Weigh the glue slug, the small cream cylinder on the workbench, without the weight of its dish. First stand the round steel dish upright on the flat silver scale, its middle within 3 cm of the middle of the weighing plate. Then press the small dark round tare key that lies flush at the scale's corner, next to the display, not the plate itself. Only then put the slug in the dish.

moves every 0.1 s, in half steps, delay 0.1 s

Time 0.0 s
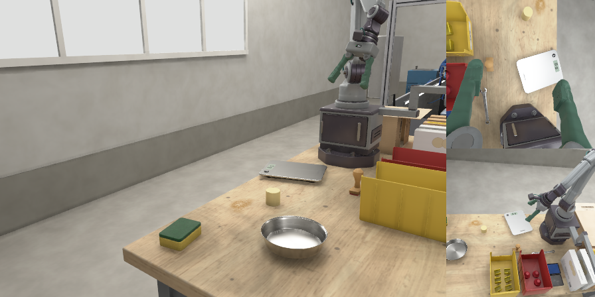C516 R592532523458589481441489580100

hold
R493504489500498502500
R481512470501494508500
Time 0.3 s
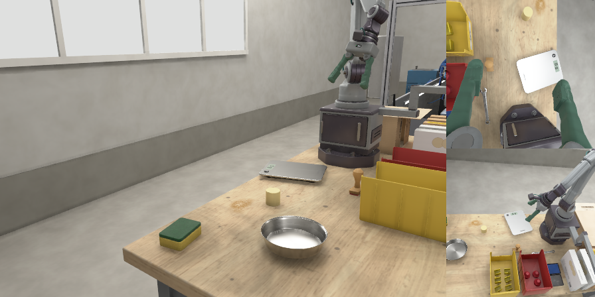C516 R592532522457588481441489580100

R468524443503488512500
R460536419504482516500
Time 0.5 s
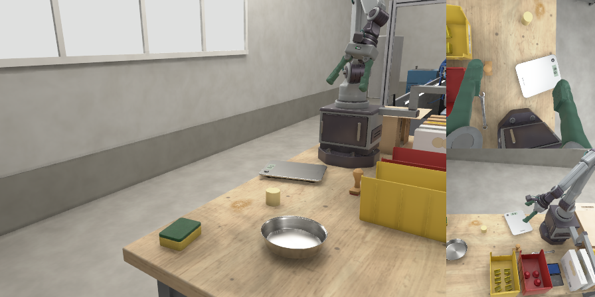C516 R589535516455587480438485577100

R457546410504478516500
R461550407503476514500
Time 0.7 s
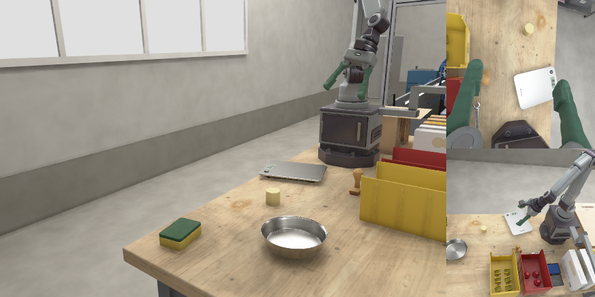C516 R584540506451585478433480571100

R465554407503476512500
R467558407505476512500
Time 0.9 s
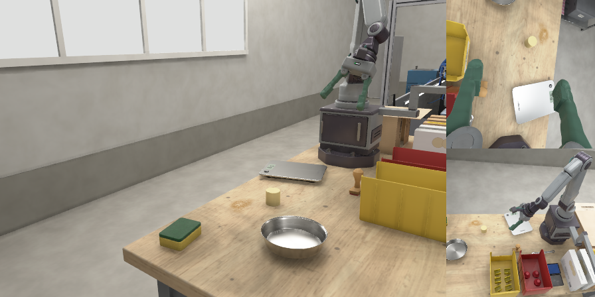C516 R581544499450583476429477566100

R465558407505474512500
R465556409503474512460
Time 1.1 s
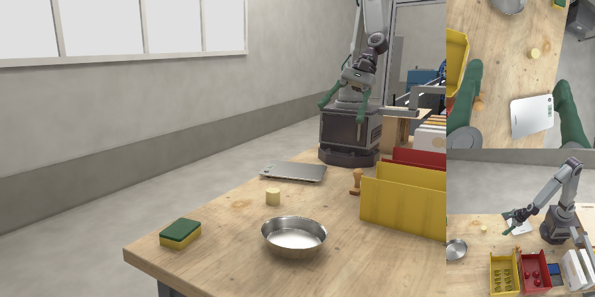C516 R576552486449582473423471557100

R463554409503474512460
R461552407503474514460
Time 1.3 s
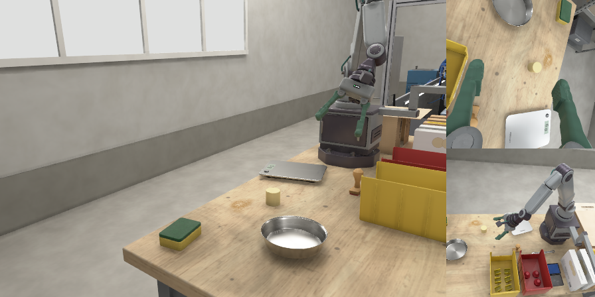C516 R572559477449580470419467549083

R459552406504474516460
R459552408506474516473
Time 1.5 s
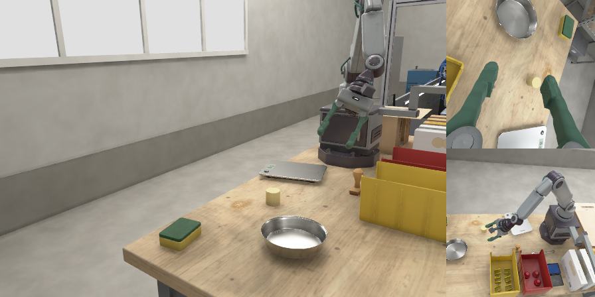C516 R568563469448579467417463543053

R459554411507470513500
R462560415507466511500
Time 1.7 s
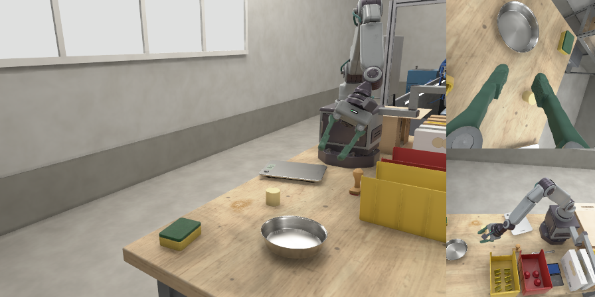C516 R563571457448577463415457530036

R464564421507464509500
R469564427509462507500
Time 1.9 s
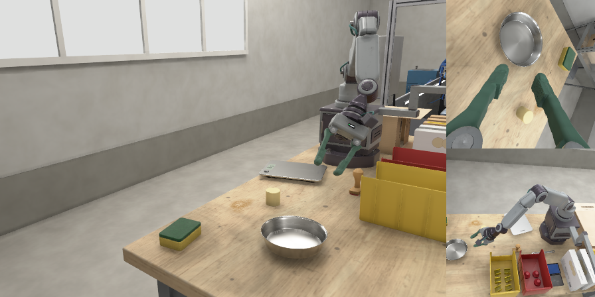C516 R559579449450576459413453517036

R474562436507462507500
R479562444503462508500
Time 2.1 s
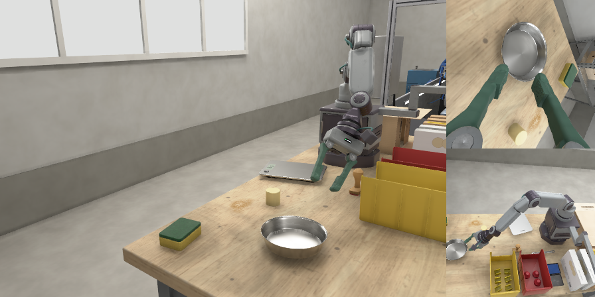C516 R556586442455577455413451504036

R482556458501470508500
R489542473500482504500
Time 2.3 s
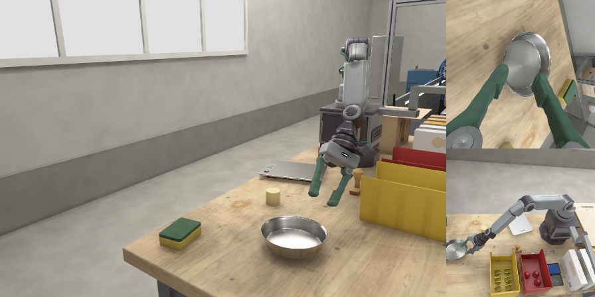C516 R554592438458576450415448493036

R495524486498492502500
R497510494
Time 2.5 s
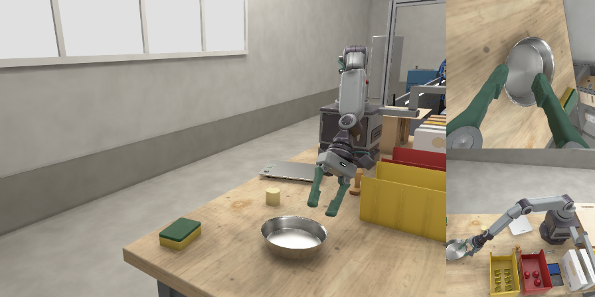C516 R553595436459575448415448490036

R500502498
hold
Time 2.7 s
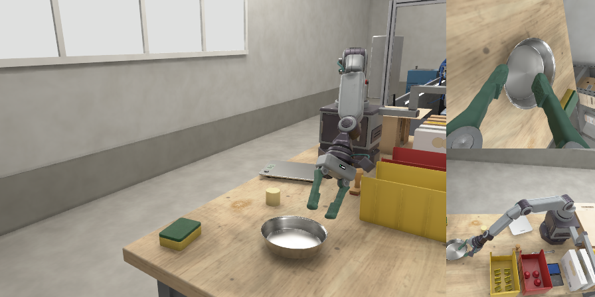C516 R553596436459575448415448491036

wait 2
R506518497
R510538495
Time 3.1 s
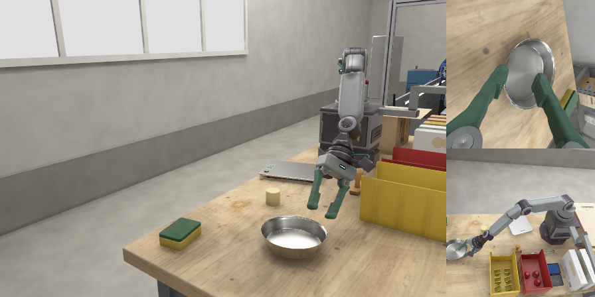C516 R553596436459575448415448491036

R503552494
R495554494
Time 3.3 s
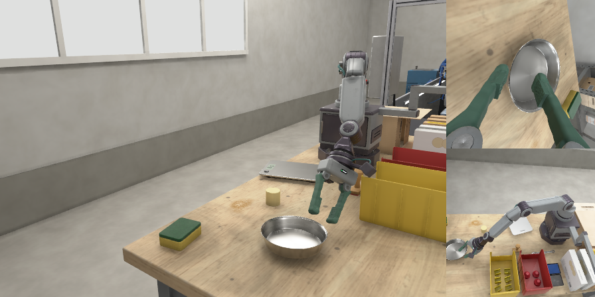C516 R554601435459575448415448490036

R493544495
R496528496
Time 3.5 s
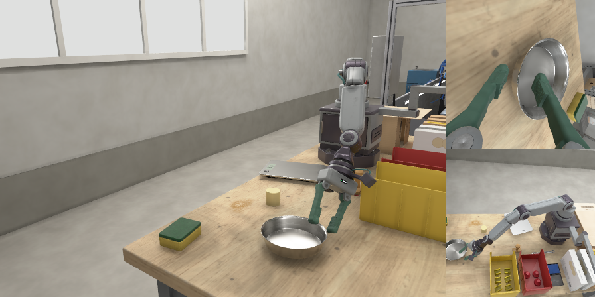C516 R554606435459575448415448491036

R498514498
R498504500
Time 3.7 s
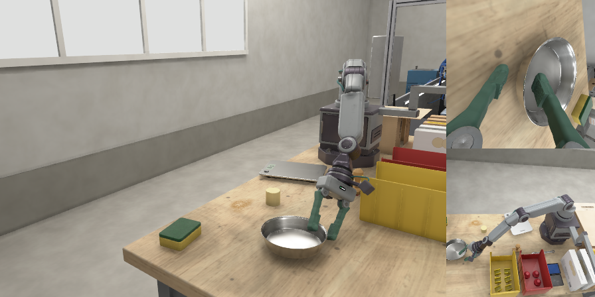C516 R553610435459575448415448491036

hold
R500500500502500500464
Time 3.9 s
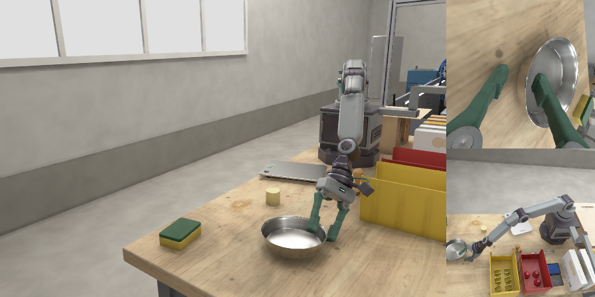C516 R553610435459575448415448491036

R500500500
hold
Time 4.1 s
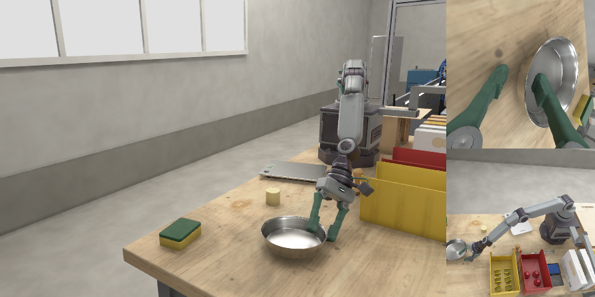C516 R553610435459576449415448490033

hold
hold
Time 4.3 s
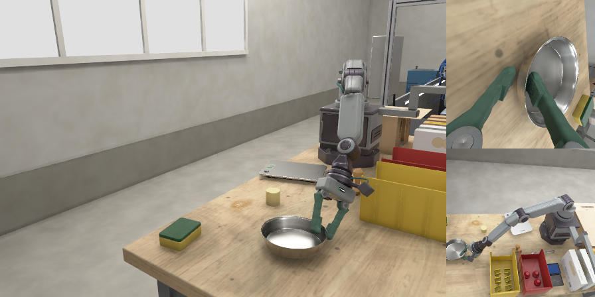C516 R553610435459576449415448490004

hold
hold
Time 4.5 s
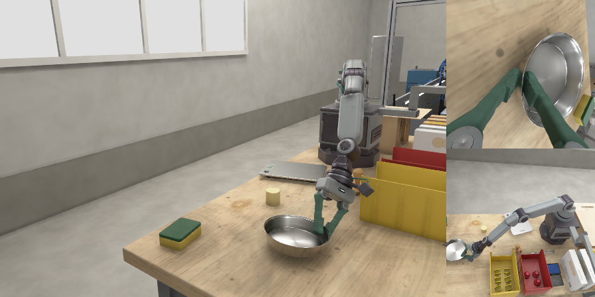C516 R553610435460576449415448490002

hold
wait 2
R497496494
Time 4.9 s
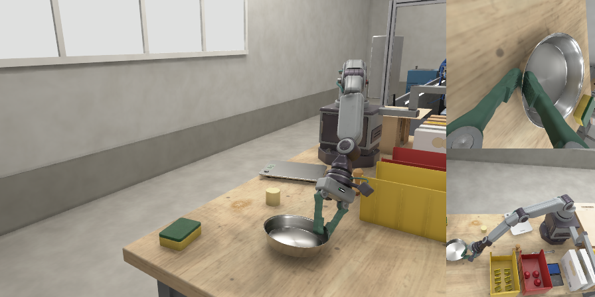C516 R553610435460576449415448490002

hold
hold
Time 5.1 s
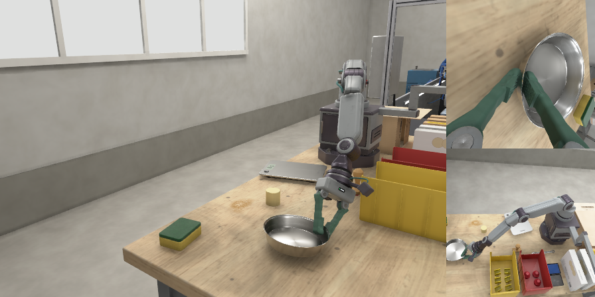C516 R553610435460576449415448490002

R500498498
hold
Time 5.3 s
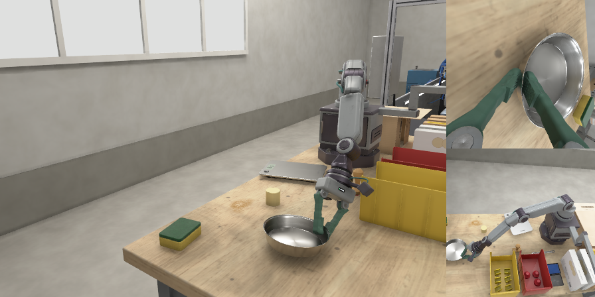C516 R553610434460576449415448490002

R500494498
R498476500
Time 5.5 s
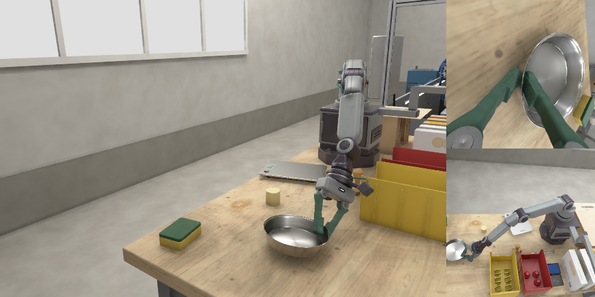C516 R553610434460576449415448490002

R499456506500504502500
R498440524500514500500
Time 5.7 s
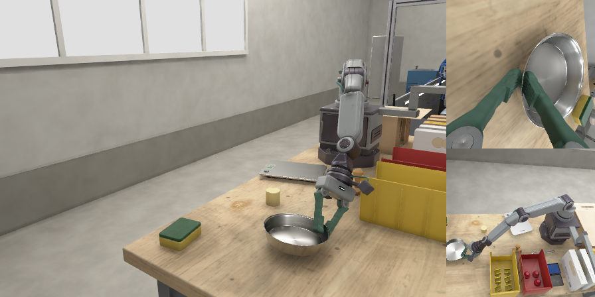C516 R553606435460576449415448490002

R500438542500522500500
R501450554500526502500
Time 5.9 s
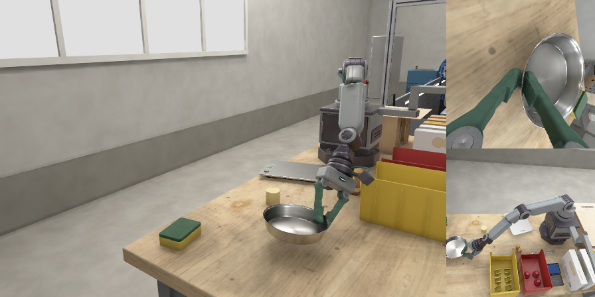C516 R553600438457576452414449496002

R506466560500526502500
R508476566500526502500
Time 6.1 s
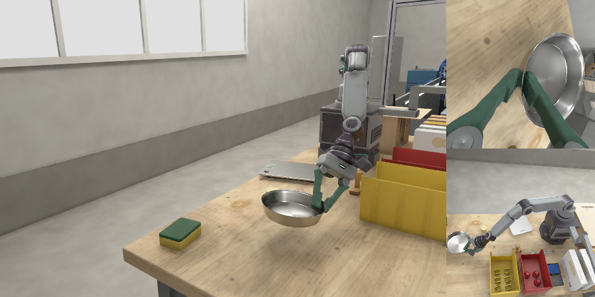C516 R554595444452576456414448504002

R509482571498526502500
R512486583498528500500
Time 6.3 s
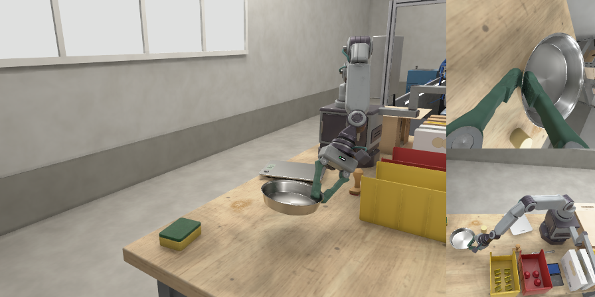C516 R555592452448576461415448513002

R515490593498530500500
R518494601498530502500
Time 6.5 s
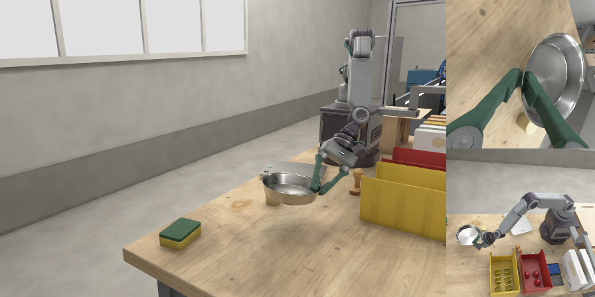C516 R556591461444576466417449522002

R520500607500528502500
R523502610500528502500
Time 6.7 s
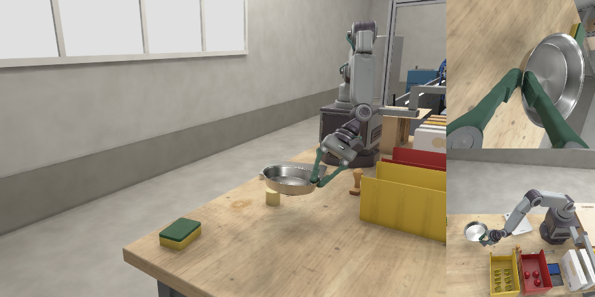C516 R558590469441575470419449529002

R523504610500528502500
R523506610502528500500
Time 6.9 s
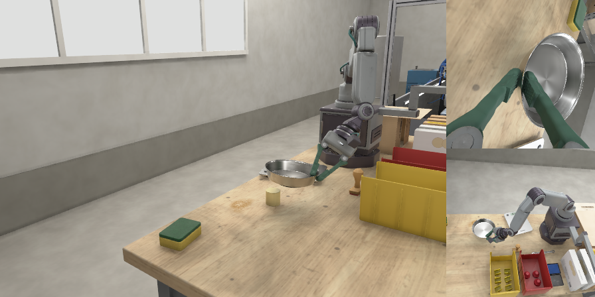C516 R561590484438575478424448539002

R523506610502528500500
R525510610502530500500
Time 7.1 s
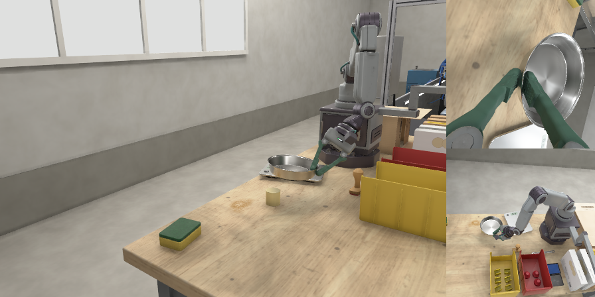C516 R564591496436575485428449547002

R525512610502530502500
R525514610502532502500
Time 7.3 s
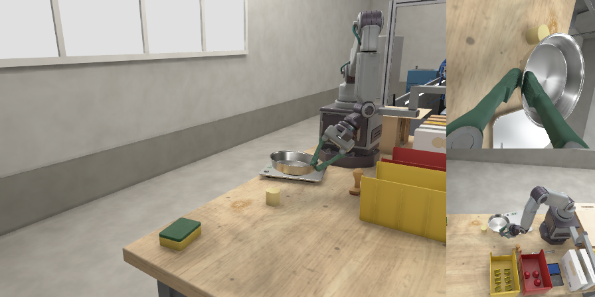C516 R567592508435576492434449555002

R526516608502534500500
R526520602502534500500
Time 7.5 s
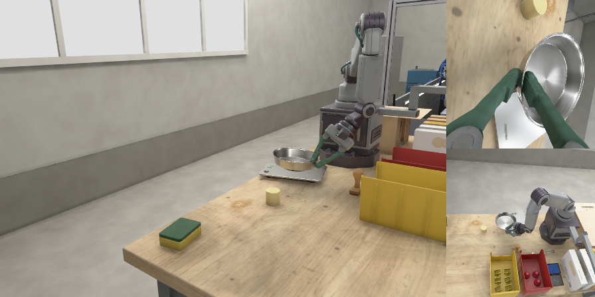C516 R569593516434575498439449560002

R525522590502532502500
R518518565502526502500
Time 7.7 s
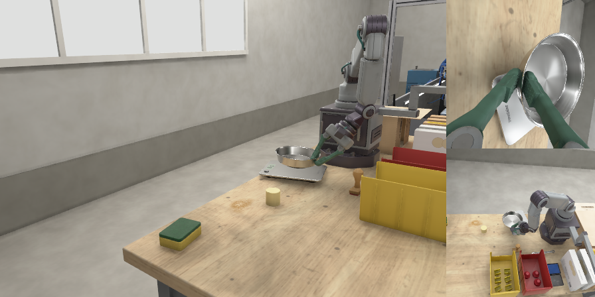C516 R572595530435576508449449569002

R512510539502518500500
R506504520502508500500
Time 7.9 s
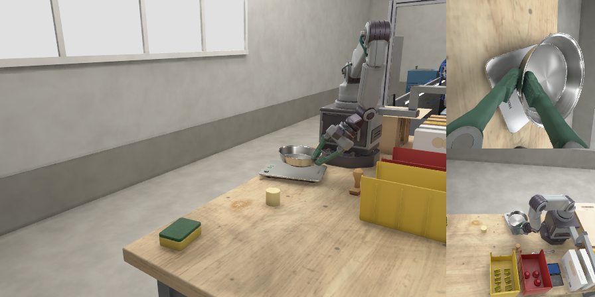C516 R574597536436575514456448573002

R503502508
R500500502
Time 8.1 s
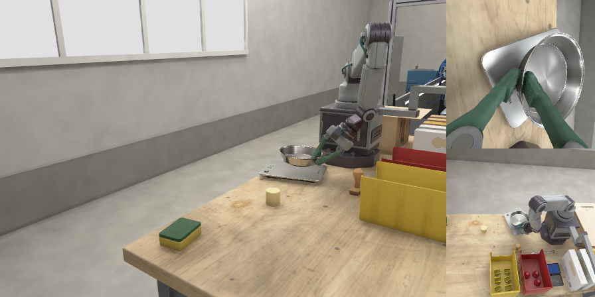C516 R575597537436575515457448574002

R500498500502500502500
R500498500
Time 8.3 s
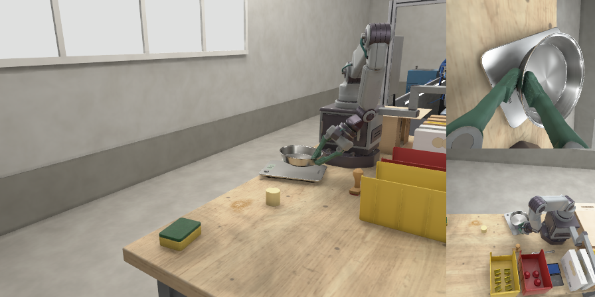C516 R575597537436575515457448574002

hold
hold
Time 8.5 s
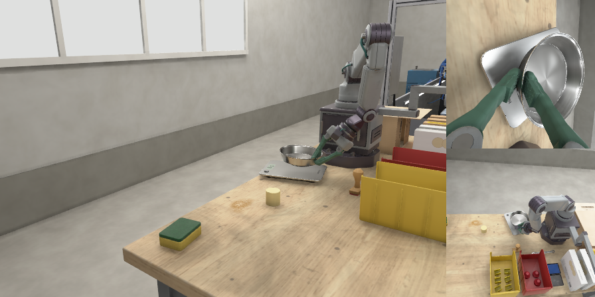C516 R575597537436575516457448574002

hold
R500500502
R500502504
hold
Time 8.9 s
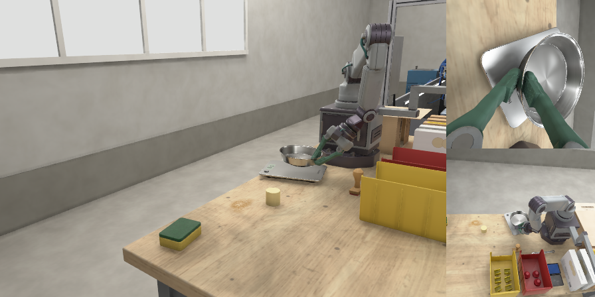C516 R575598537436575516457448574002

hold
hold
R498506502498500500500
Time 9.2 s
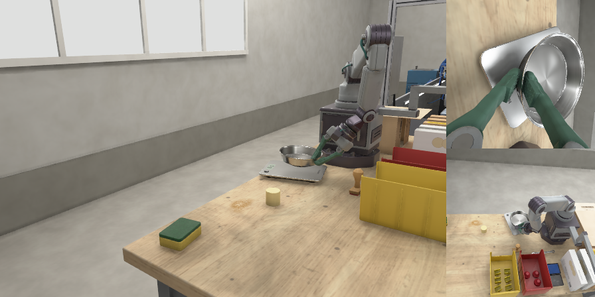C516 R575598538436575516457448574002

R497512506494500499500
R497518508493500495500
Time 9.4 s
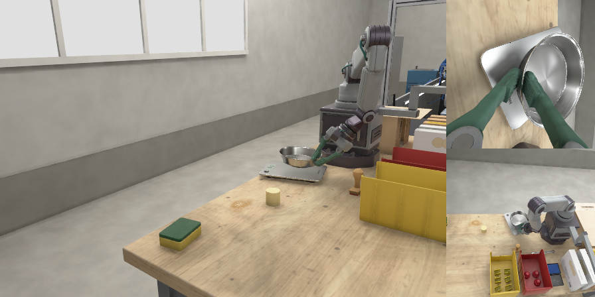C516 R574599538437576514457450575002

R499522508493500495500
R501520506496500496500
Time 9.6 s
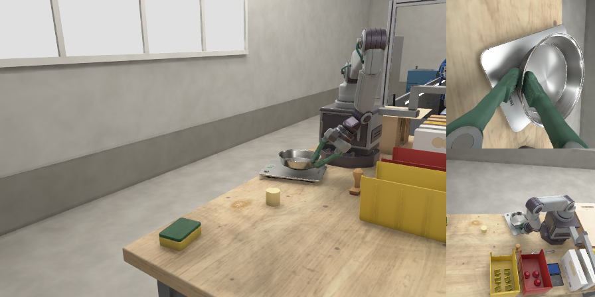C516 R574602539439578511455454576002

R502516502
R502508500
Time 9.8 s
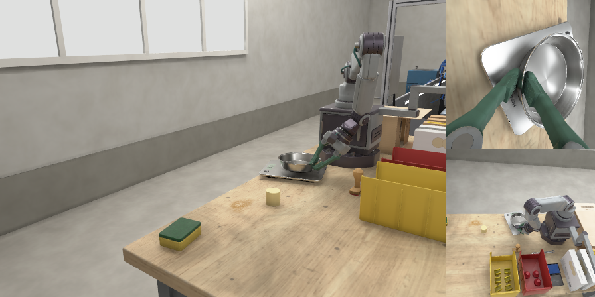C516 R574604539439579511455455577002

hold
R500502502
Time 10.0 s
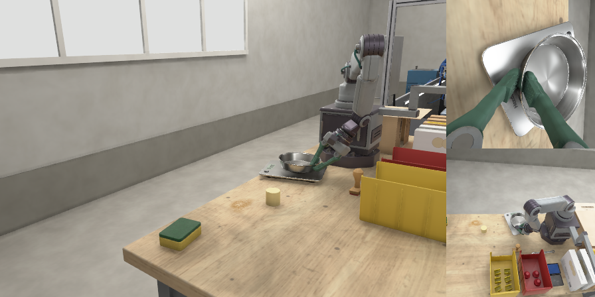C516 R574604539439578511455454577002

hold
R500504502500500498524
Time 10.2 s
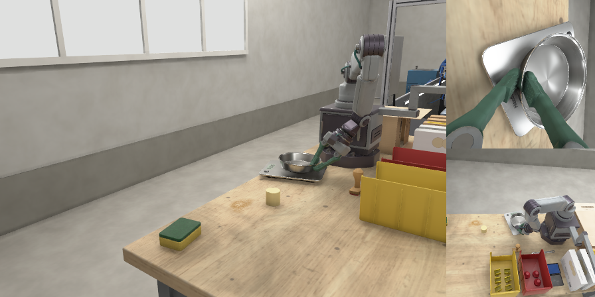C516 R574604539439578511455454577002

hold
hold
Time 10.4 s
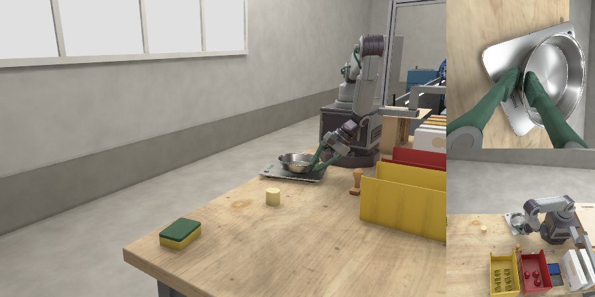C516 R574604539440579511454455577022

hold
hold
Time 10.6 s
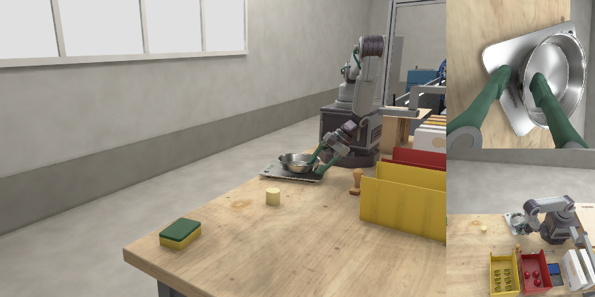C516 R574604539439579511454455577030

hold
R505478493
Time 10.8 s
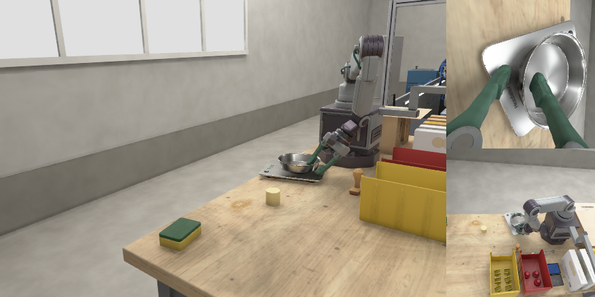C516 R574604539439579511454455577030

R505454487498504500500
R479438490494512501500
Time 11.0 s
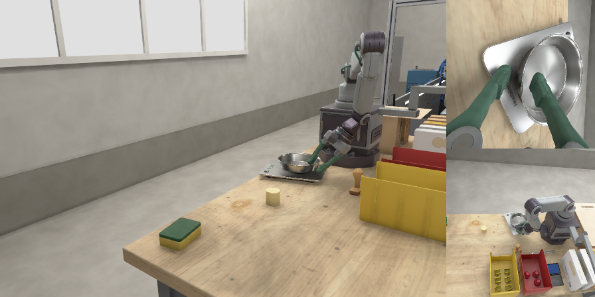C516 R575600538440579511455455578030

R450438499488520501470
R423456513482528502500
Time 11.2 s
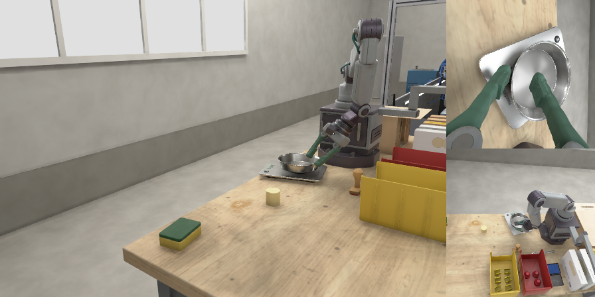C516 R570593538440579512461459582027

R406478525478530504500
R401492532478530504500
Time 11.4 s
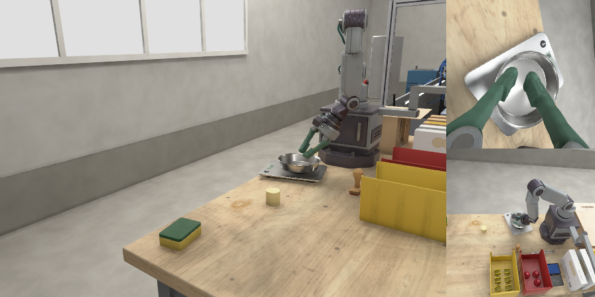C516 R560590540441580512472465589000

R403502535476530504500
R405518535476530504500
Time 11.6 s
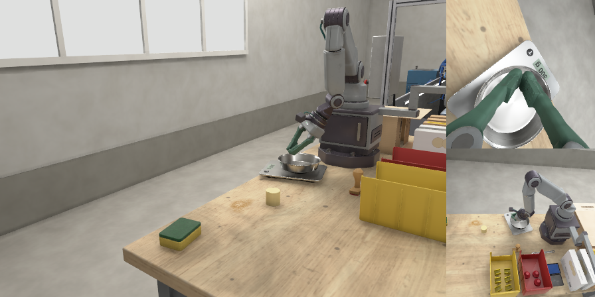C516 R550590544442580512483473595000

R411536533478530502500
R426552529482524502500
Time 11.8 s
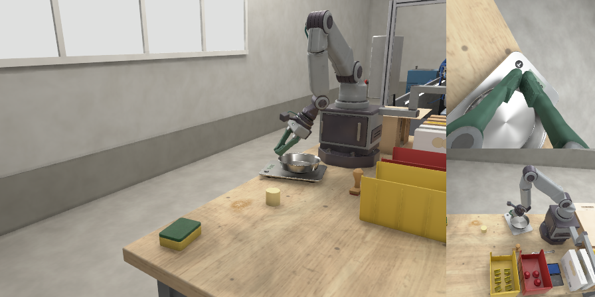C516 R542593547442581512491479597000

R446562525486518501500
R471554513490510501500
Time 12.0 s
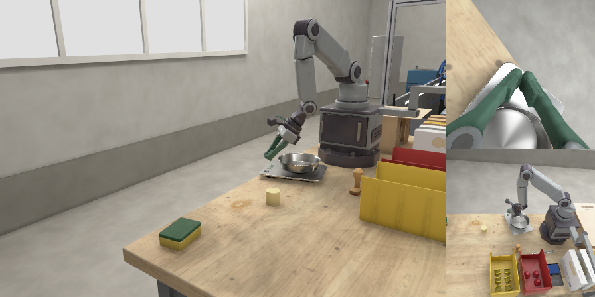C516 R535599550443581512500485599000

R490538505
R500528500
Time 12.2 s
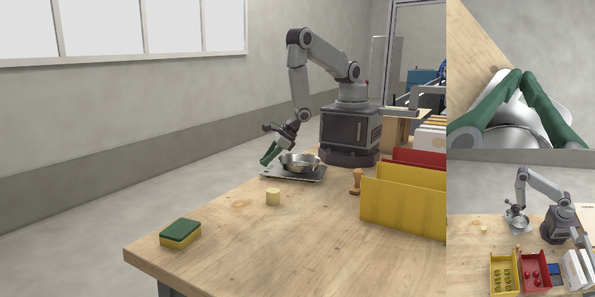C516 R532605551443582511503488599000

R502520500
R502512498
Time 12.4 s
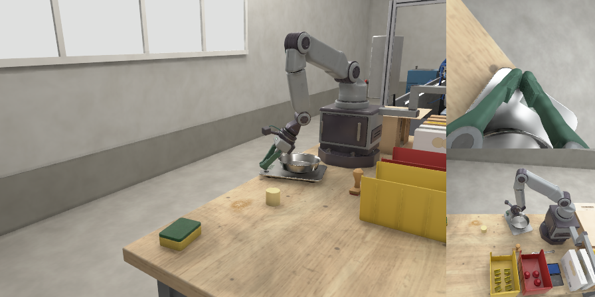C516 R533607552443581511503488599000

hold
hold
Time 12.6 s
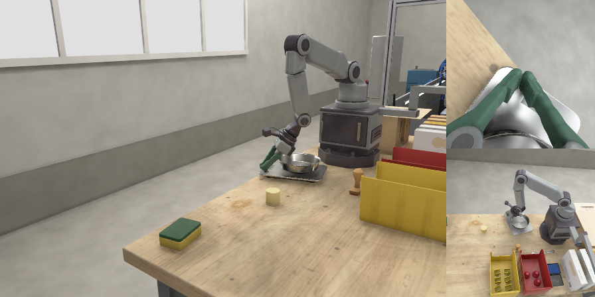C516 R533608551443581511503488599000

hold
R499484494
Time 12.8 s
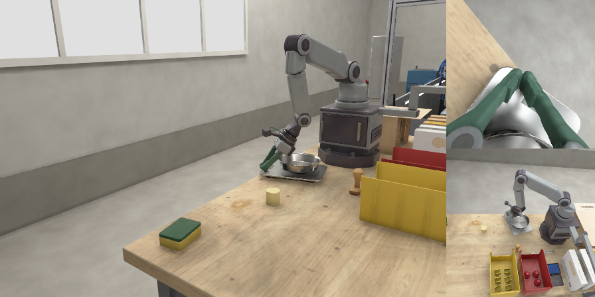C516 R533608551443581511503488599000

R500464480500498502500
R501456450498494504500
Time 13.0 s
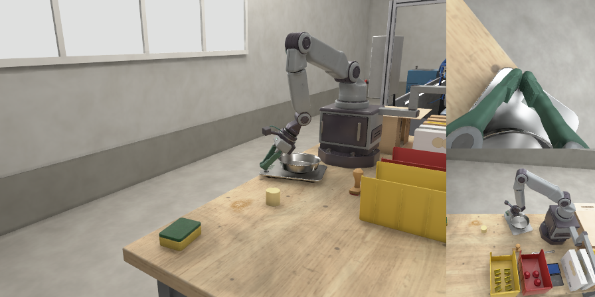C516 R533604549442581511502488599000

R500458422495490507500
R503466403493488507500
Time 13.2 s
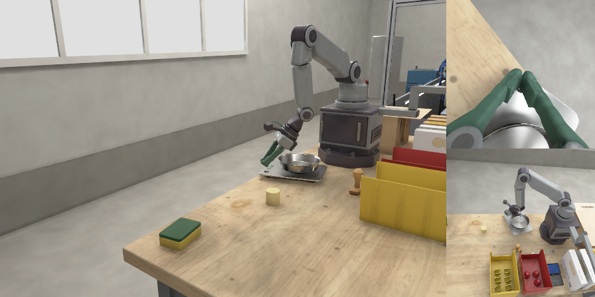C516 R533599541440580507499490599000

R506476399493488507540
R510484397492490505540
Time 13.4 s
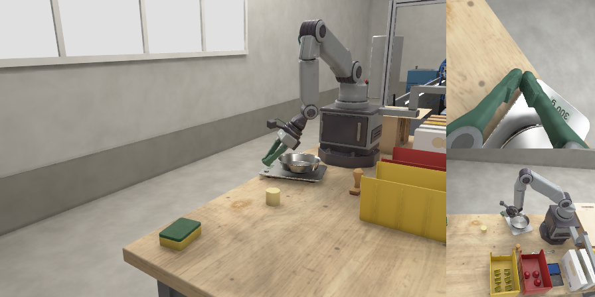C516 R533597530438578502494492600005

R514488398492490505540
R514490398490488503540
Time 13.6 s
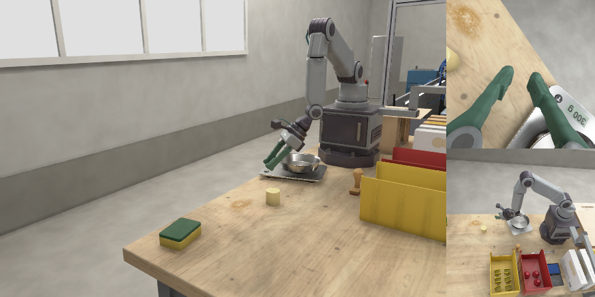C516 R534595519437577498491495599043

R512492398492488503535
R507498403492488505500
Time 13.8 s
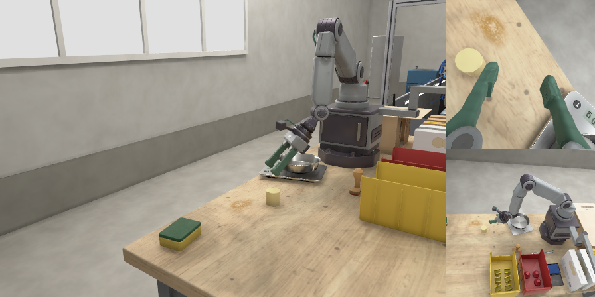C516 R535595507436577493487498599075

R503504411494488505500
R500508436496490504500
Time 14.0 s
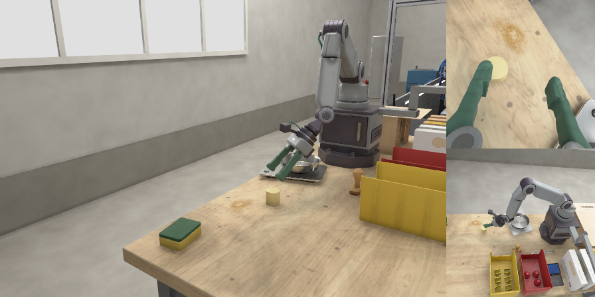C516 R536595498435575489483499598078

R500508460
R500504482
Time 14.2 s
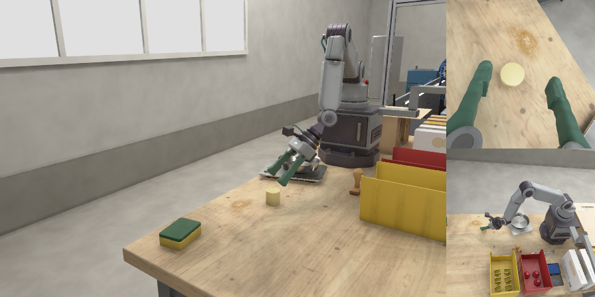C516 R536596493434574487480500598078

R500500496498498500500
R500500500
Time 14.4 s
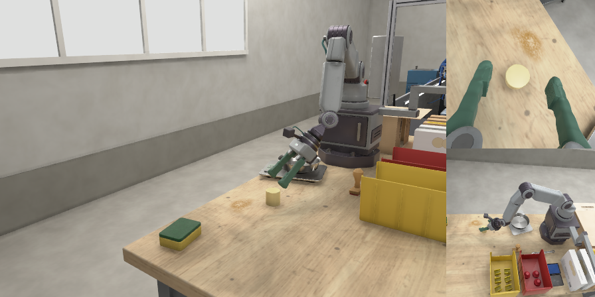C516 R536596492434574486480500598078

hold
R498504500
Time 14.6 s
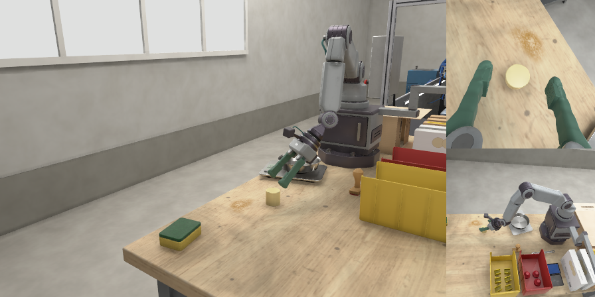C516 R536596492434574486480501598078

R496520498
R492536497502500500500
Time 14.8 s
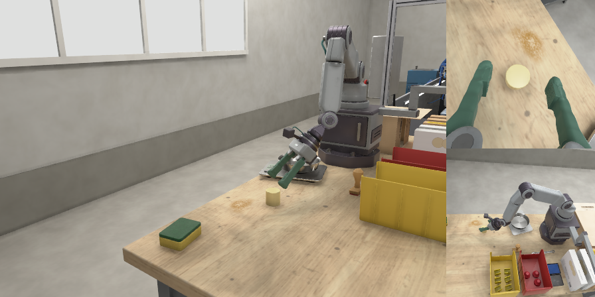C516 R535598492434574486480501598078

R490546497
R490548499
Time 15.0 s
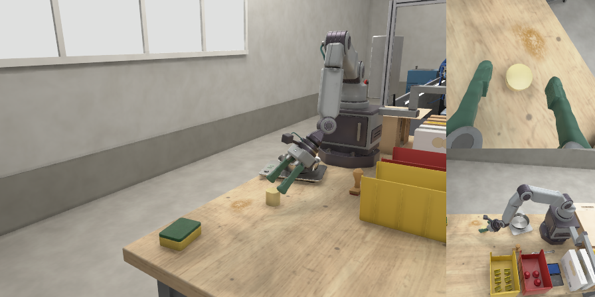C516 R534603492435574487480500598078

R492538499
R496526498
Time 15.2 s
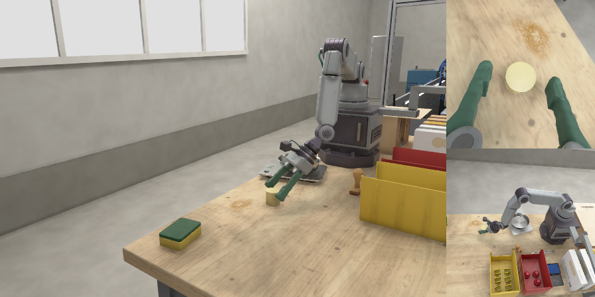C516 R533608492435574487480500598078

R498512498
hold
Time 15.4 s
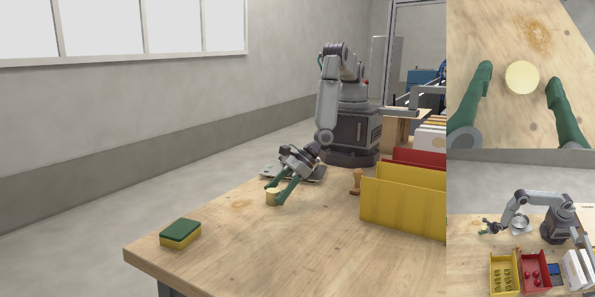C516 R533609492435574487480500598078

hold
R500500500500500500460
R500500500500500500460
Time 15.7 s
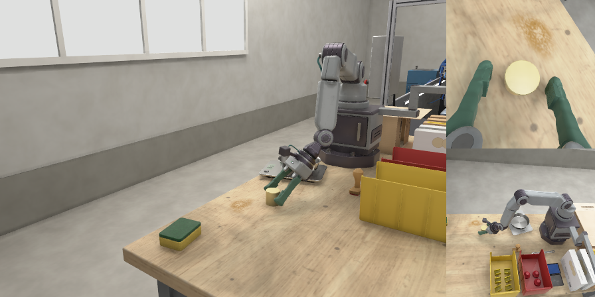C516 R533609491435574487480500598077

R500500500500500500460
R500500500500500500460
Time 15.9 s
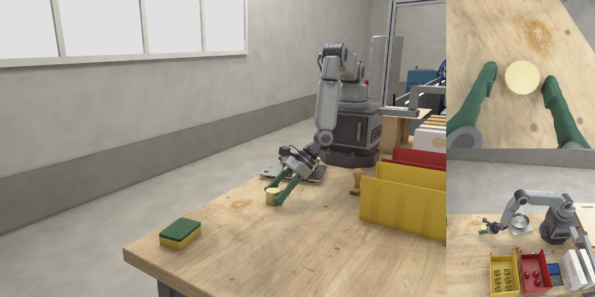C516 R533609492435574487480500598047

R500500500500500500460
R500500500500500500490
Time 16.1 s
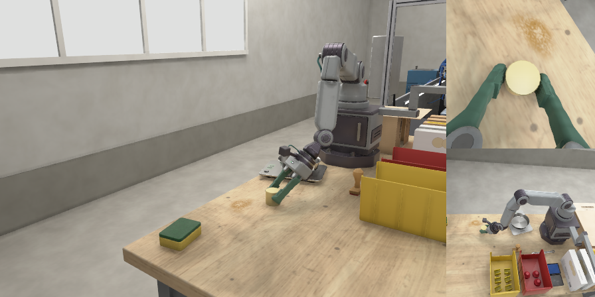C516 R533609492435574487480500598041

R500500500500500500490
R500500500500500500490
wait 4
R505480506500502500500
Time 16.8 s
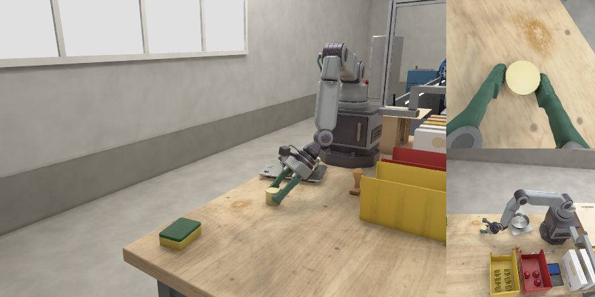C516 R533609492434574487480500598041

R510458517500506498500
R522446544500516496500
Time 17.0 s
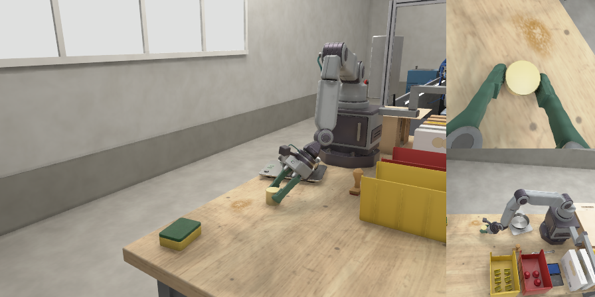C516 R534606492434574487481500598041

R535444569498526496500
R542450584498530496500
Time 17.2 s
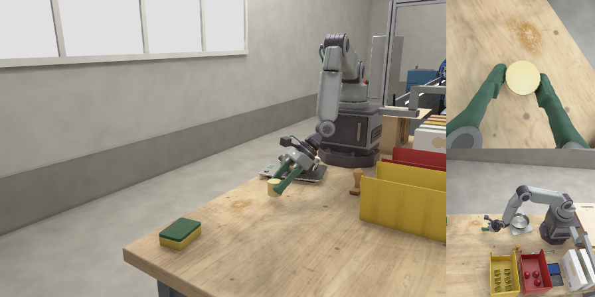C516 R537600498435575491488501599041

R545460592500532496500
R545464594502532500500
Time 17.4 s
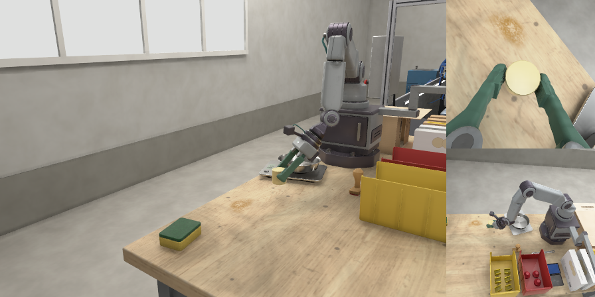C516 R542595508435576498499502600041

R543464596502532502500
R543464596504532502500
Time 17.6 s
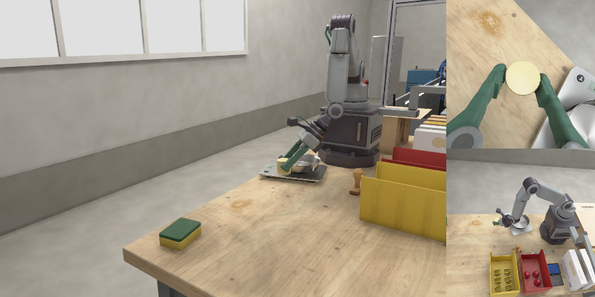C516 R547591518435576506511502599041

R545466596504534502500
R548476598504534502500
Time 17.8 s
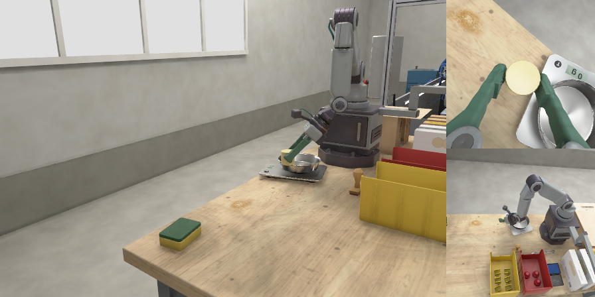C516 R551586528436576514522501597041

R550490598504534500500
R545510588504532500500
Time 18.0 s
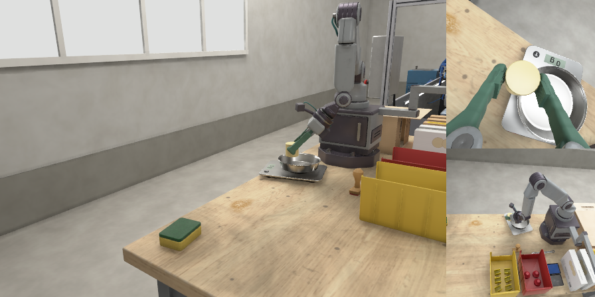C516 R557584539438575523534500594041

R537524573502526502500
R525530546500516502500
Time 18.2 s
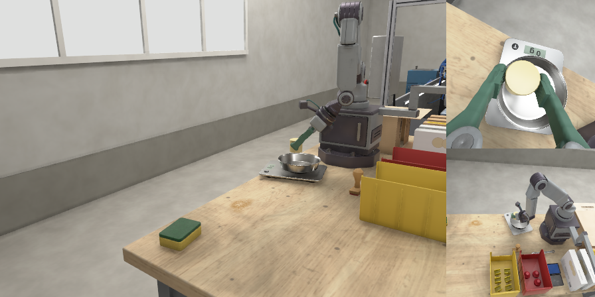C516 R562585547441574530545499589041

R512526521498508500500
R505514506
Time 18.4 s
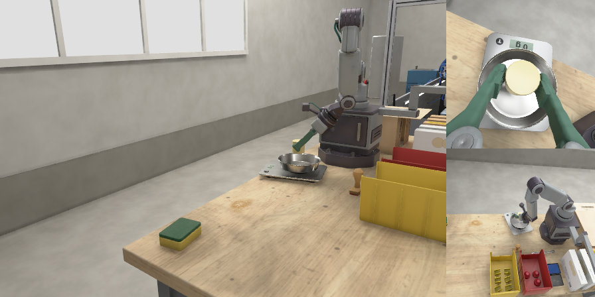C516 R564588551441574533549500587041

R502504500500500498500
hold
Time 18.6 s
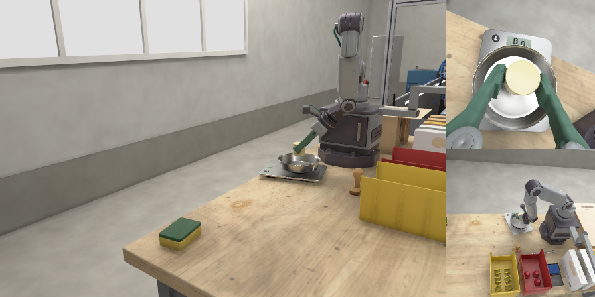C516 R564590552442574533549500587041

hold
R498518500
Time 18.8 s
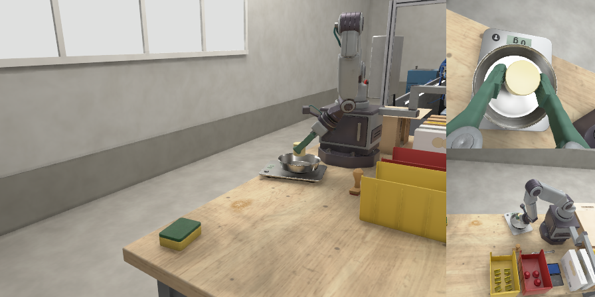C516 R564590552442575533549500587041

R498534498
R500540500
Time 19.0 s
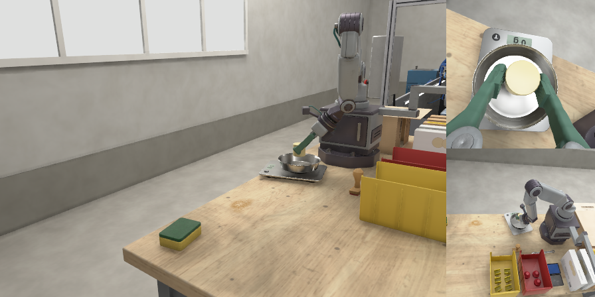C516 R564592552442575533549499587041

R500538500
R500530500
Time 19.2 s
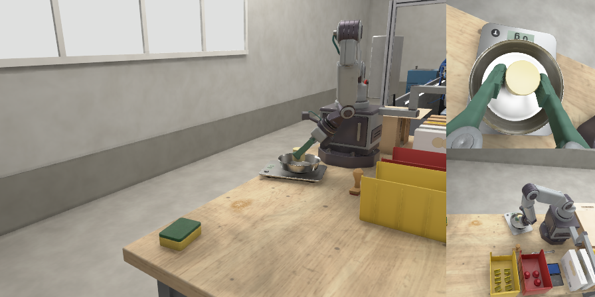C516 R564597552442574533549499587041

R500522500
hold
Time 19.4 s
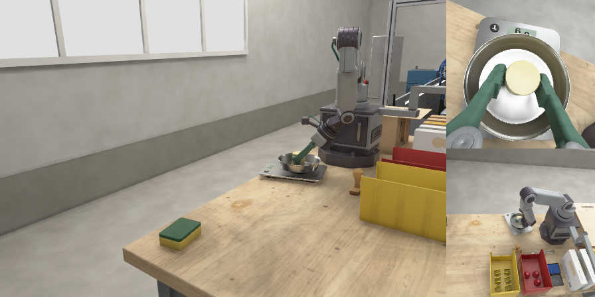C516 R564600552442574533549500587041

hold
hold
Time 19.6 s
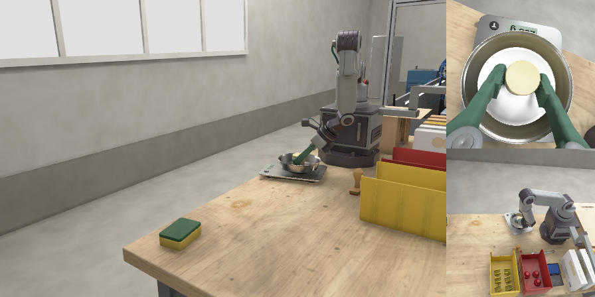C516 R564600552442574533549499587041

R502502500498500500523
hold
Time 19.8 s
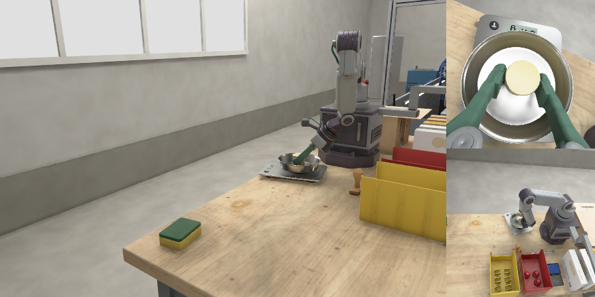C516 R564600552442574533549500587041

hold
hold
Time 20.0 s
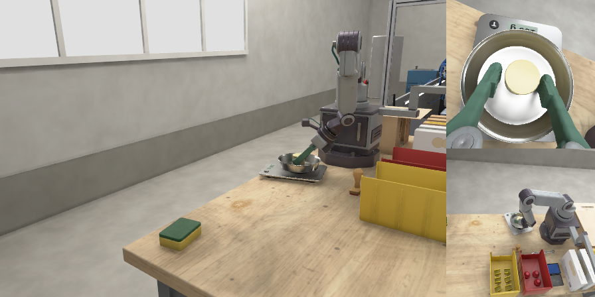C516 R564601552442574533549500587064

R500496498
R502478496
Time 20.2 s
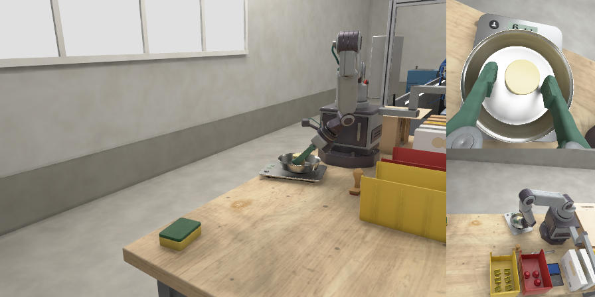C516 R564600552442574533549500587064

R507454493502500500500
R517428488502500502500
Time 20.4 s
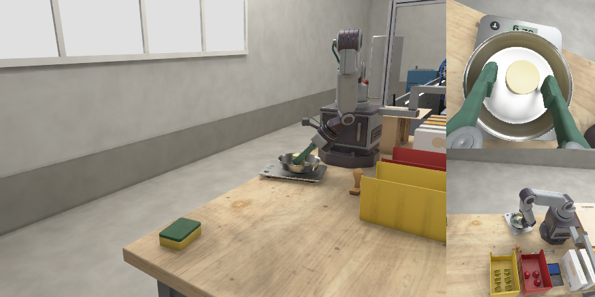C516 R565597551442574533549500587064

R524410482502500504536
R534414481504502504500
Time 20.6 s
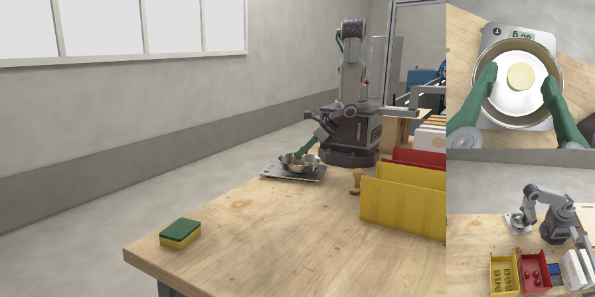C516 R567588550441574533549500587064

R541430484
R535454489502502498500
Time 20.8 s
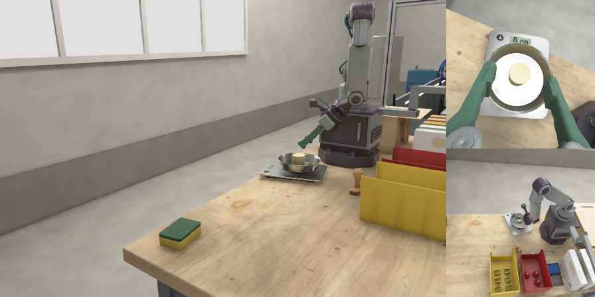C516 R571579547440573534549500587083

R525474494
R514490497500502498500
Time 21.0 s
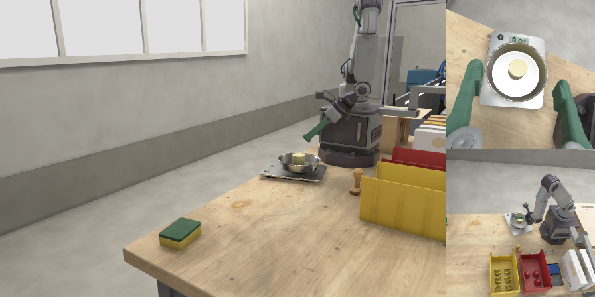C516 R574575546441573535550499587100

hold
hold
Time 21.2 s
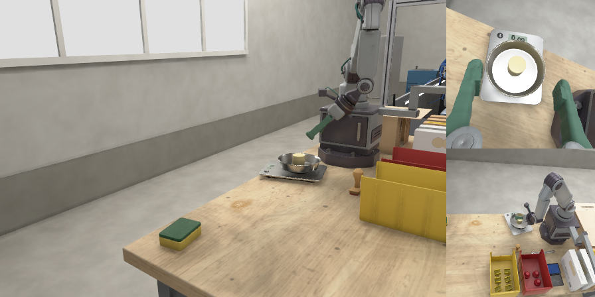C516 R575574546442574535550499586100

hold
hold
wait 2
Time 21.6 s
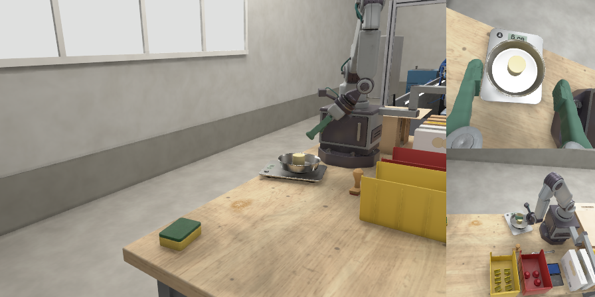C516 R575574546442574535550499586100

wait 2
R500498500
hold
R500500500
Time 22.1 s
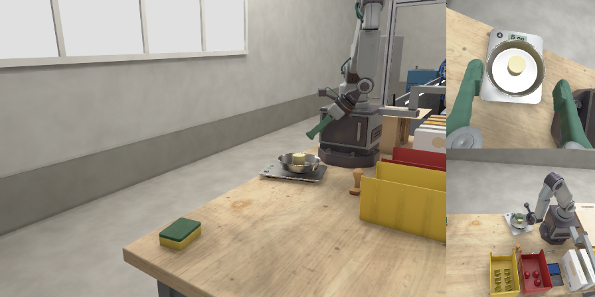C516 R575574546442574535550499586100

hold
hold
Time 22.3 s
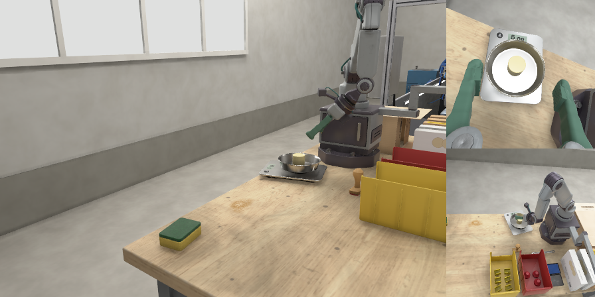C516 R575574546442574535550499586100

hold
hold
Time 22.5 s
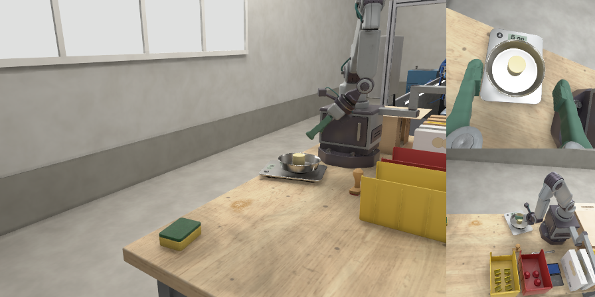C516 R575574546442574535550499586100

done
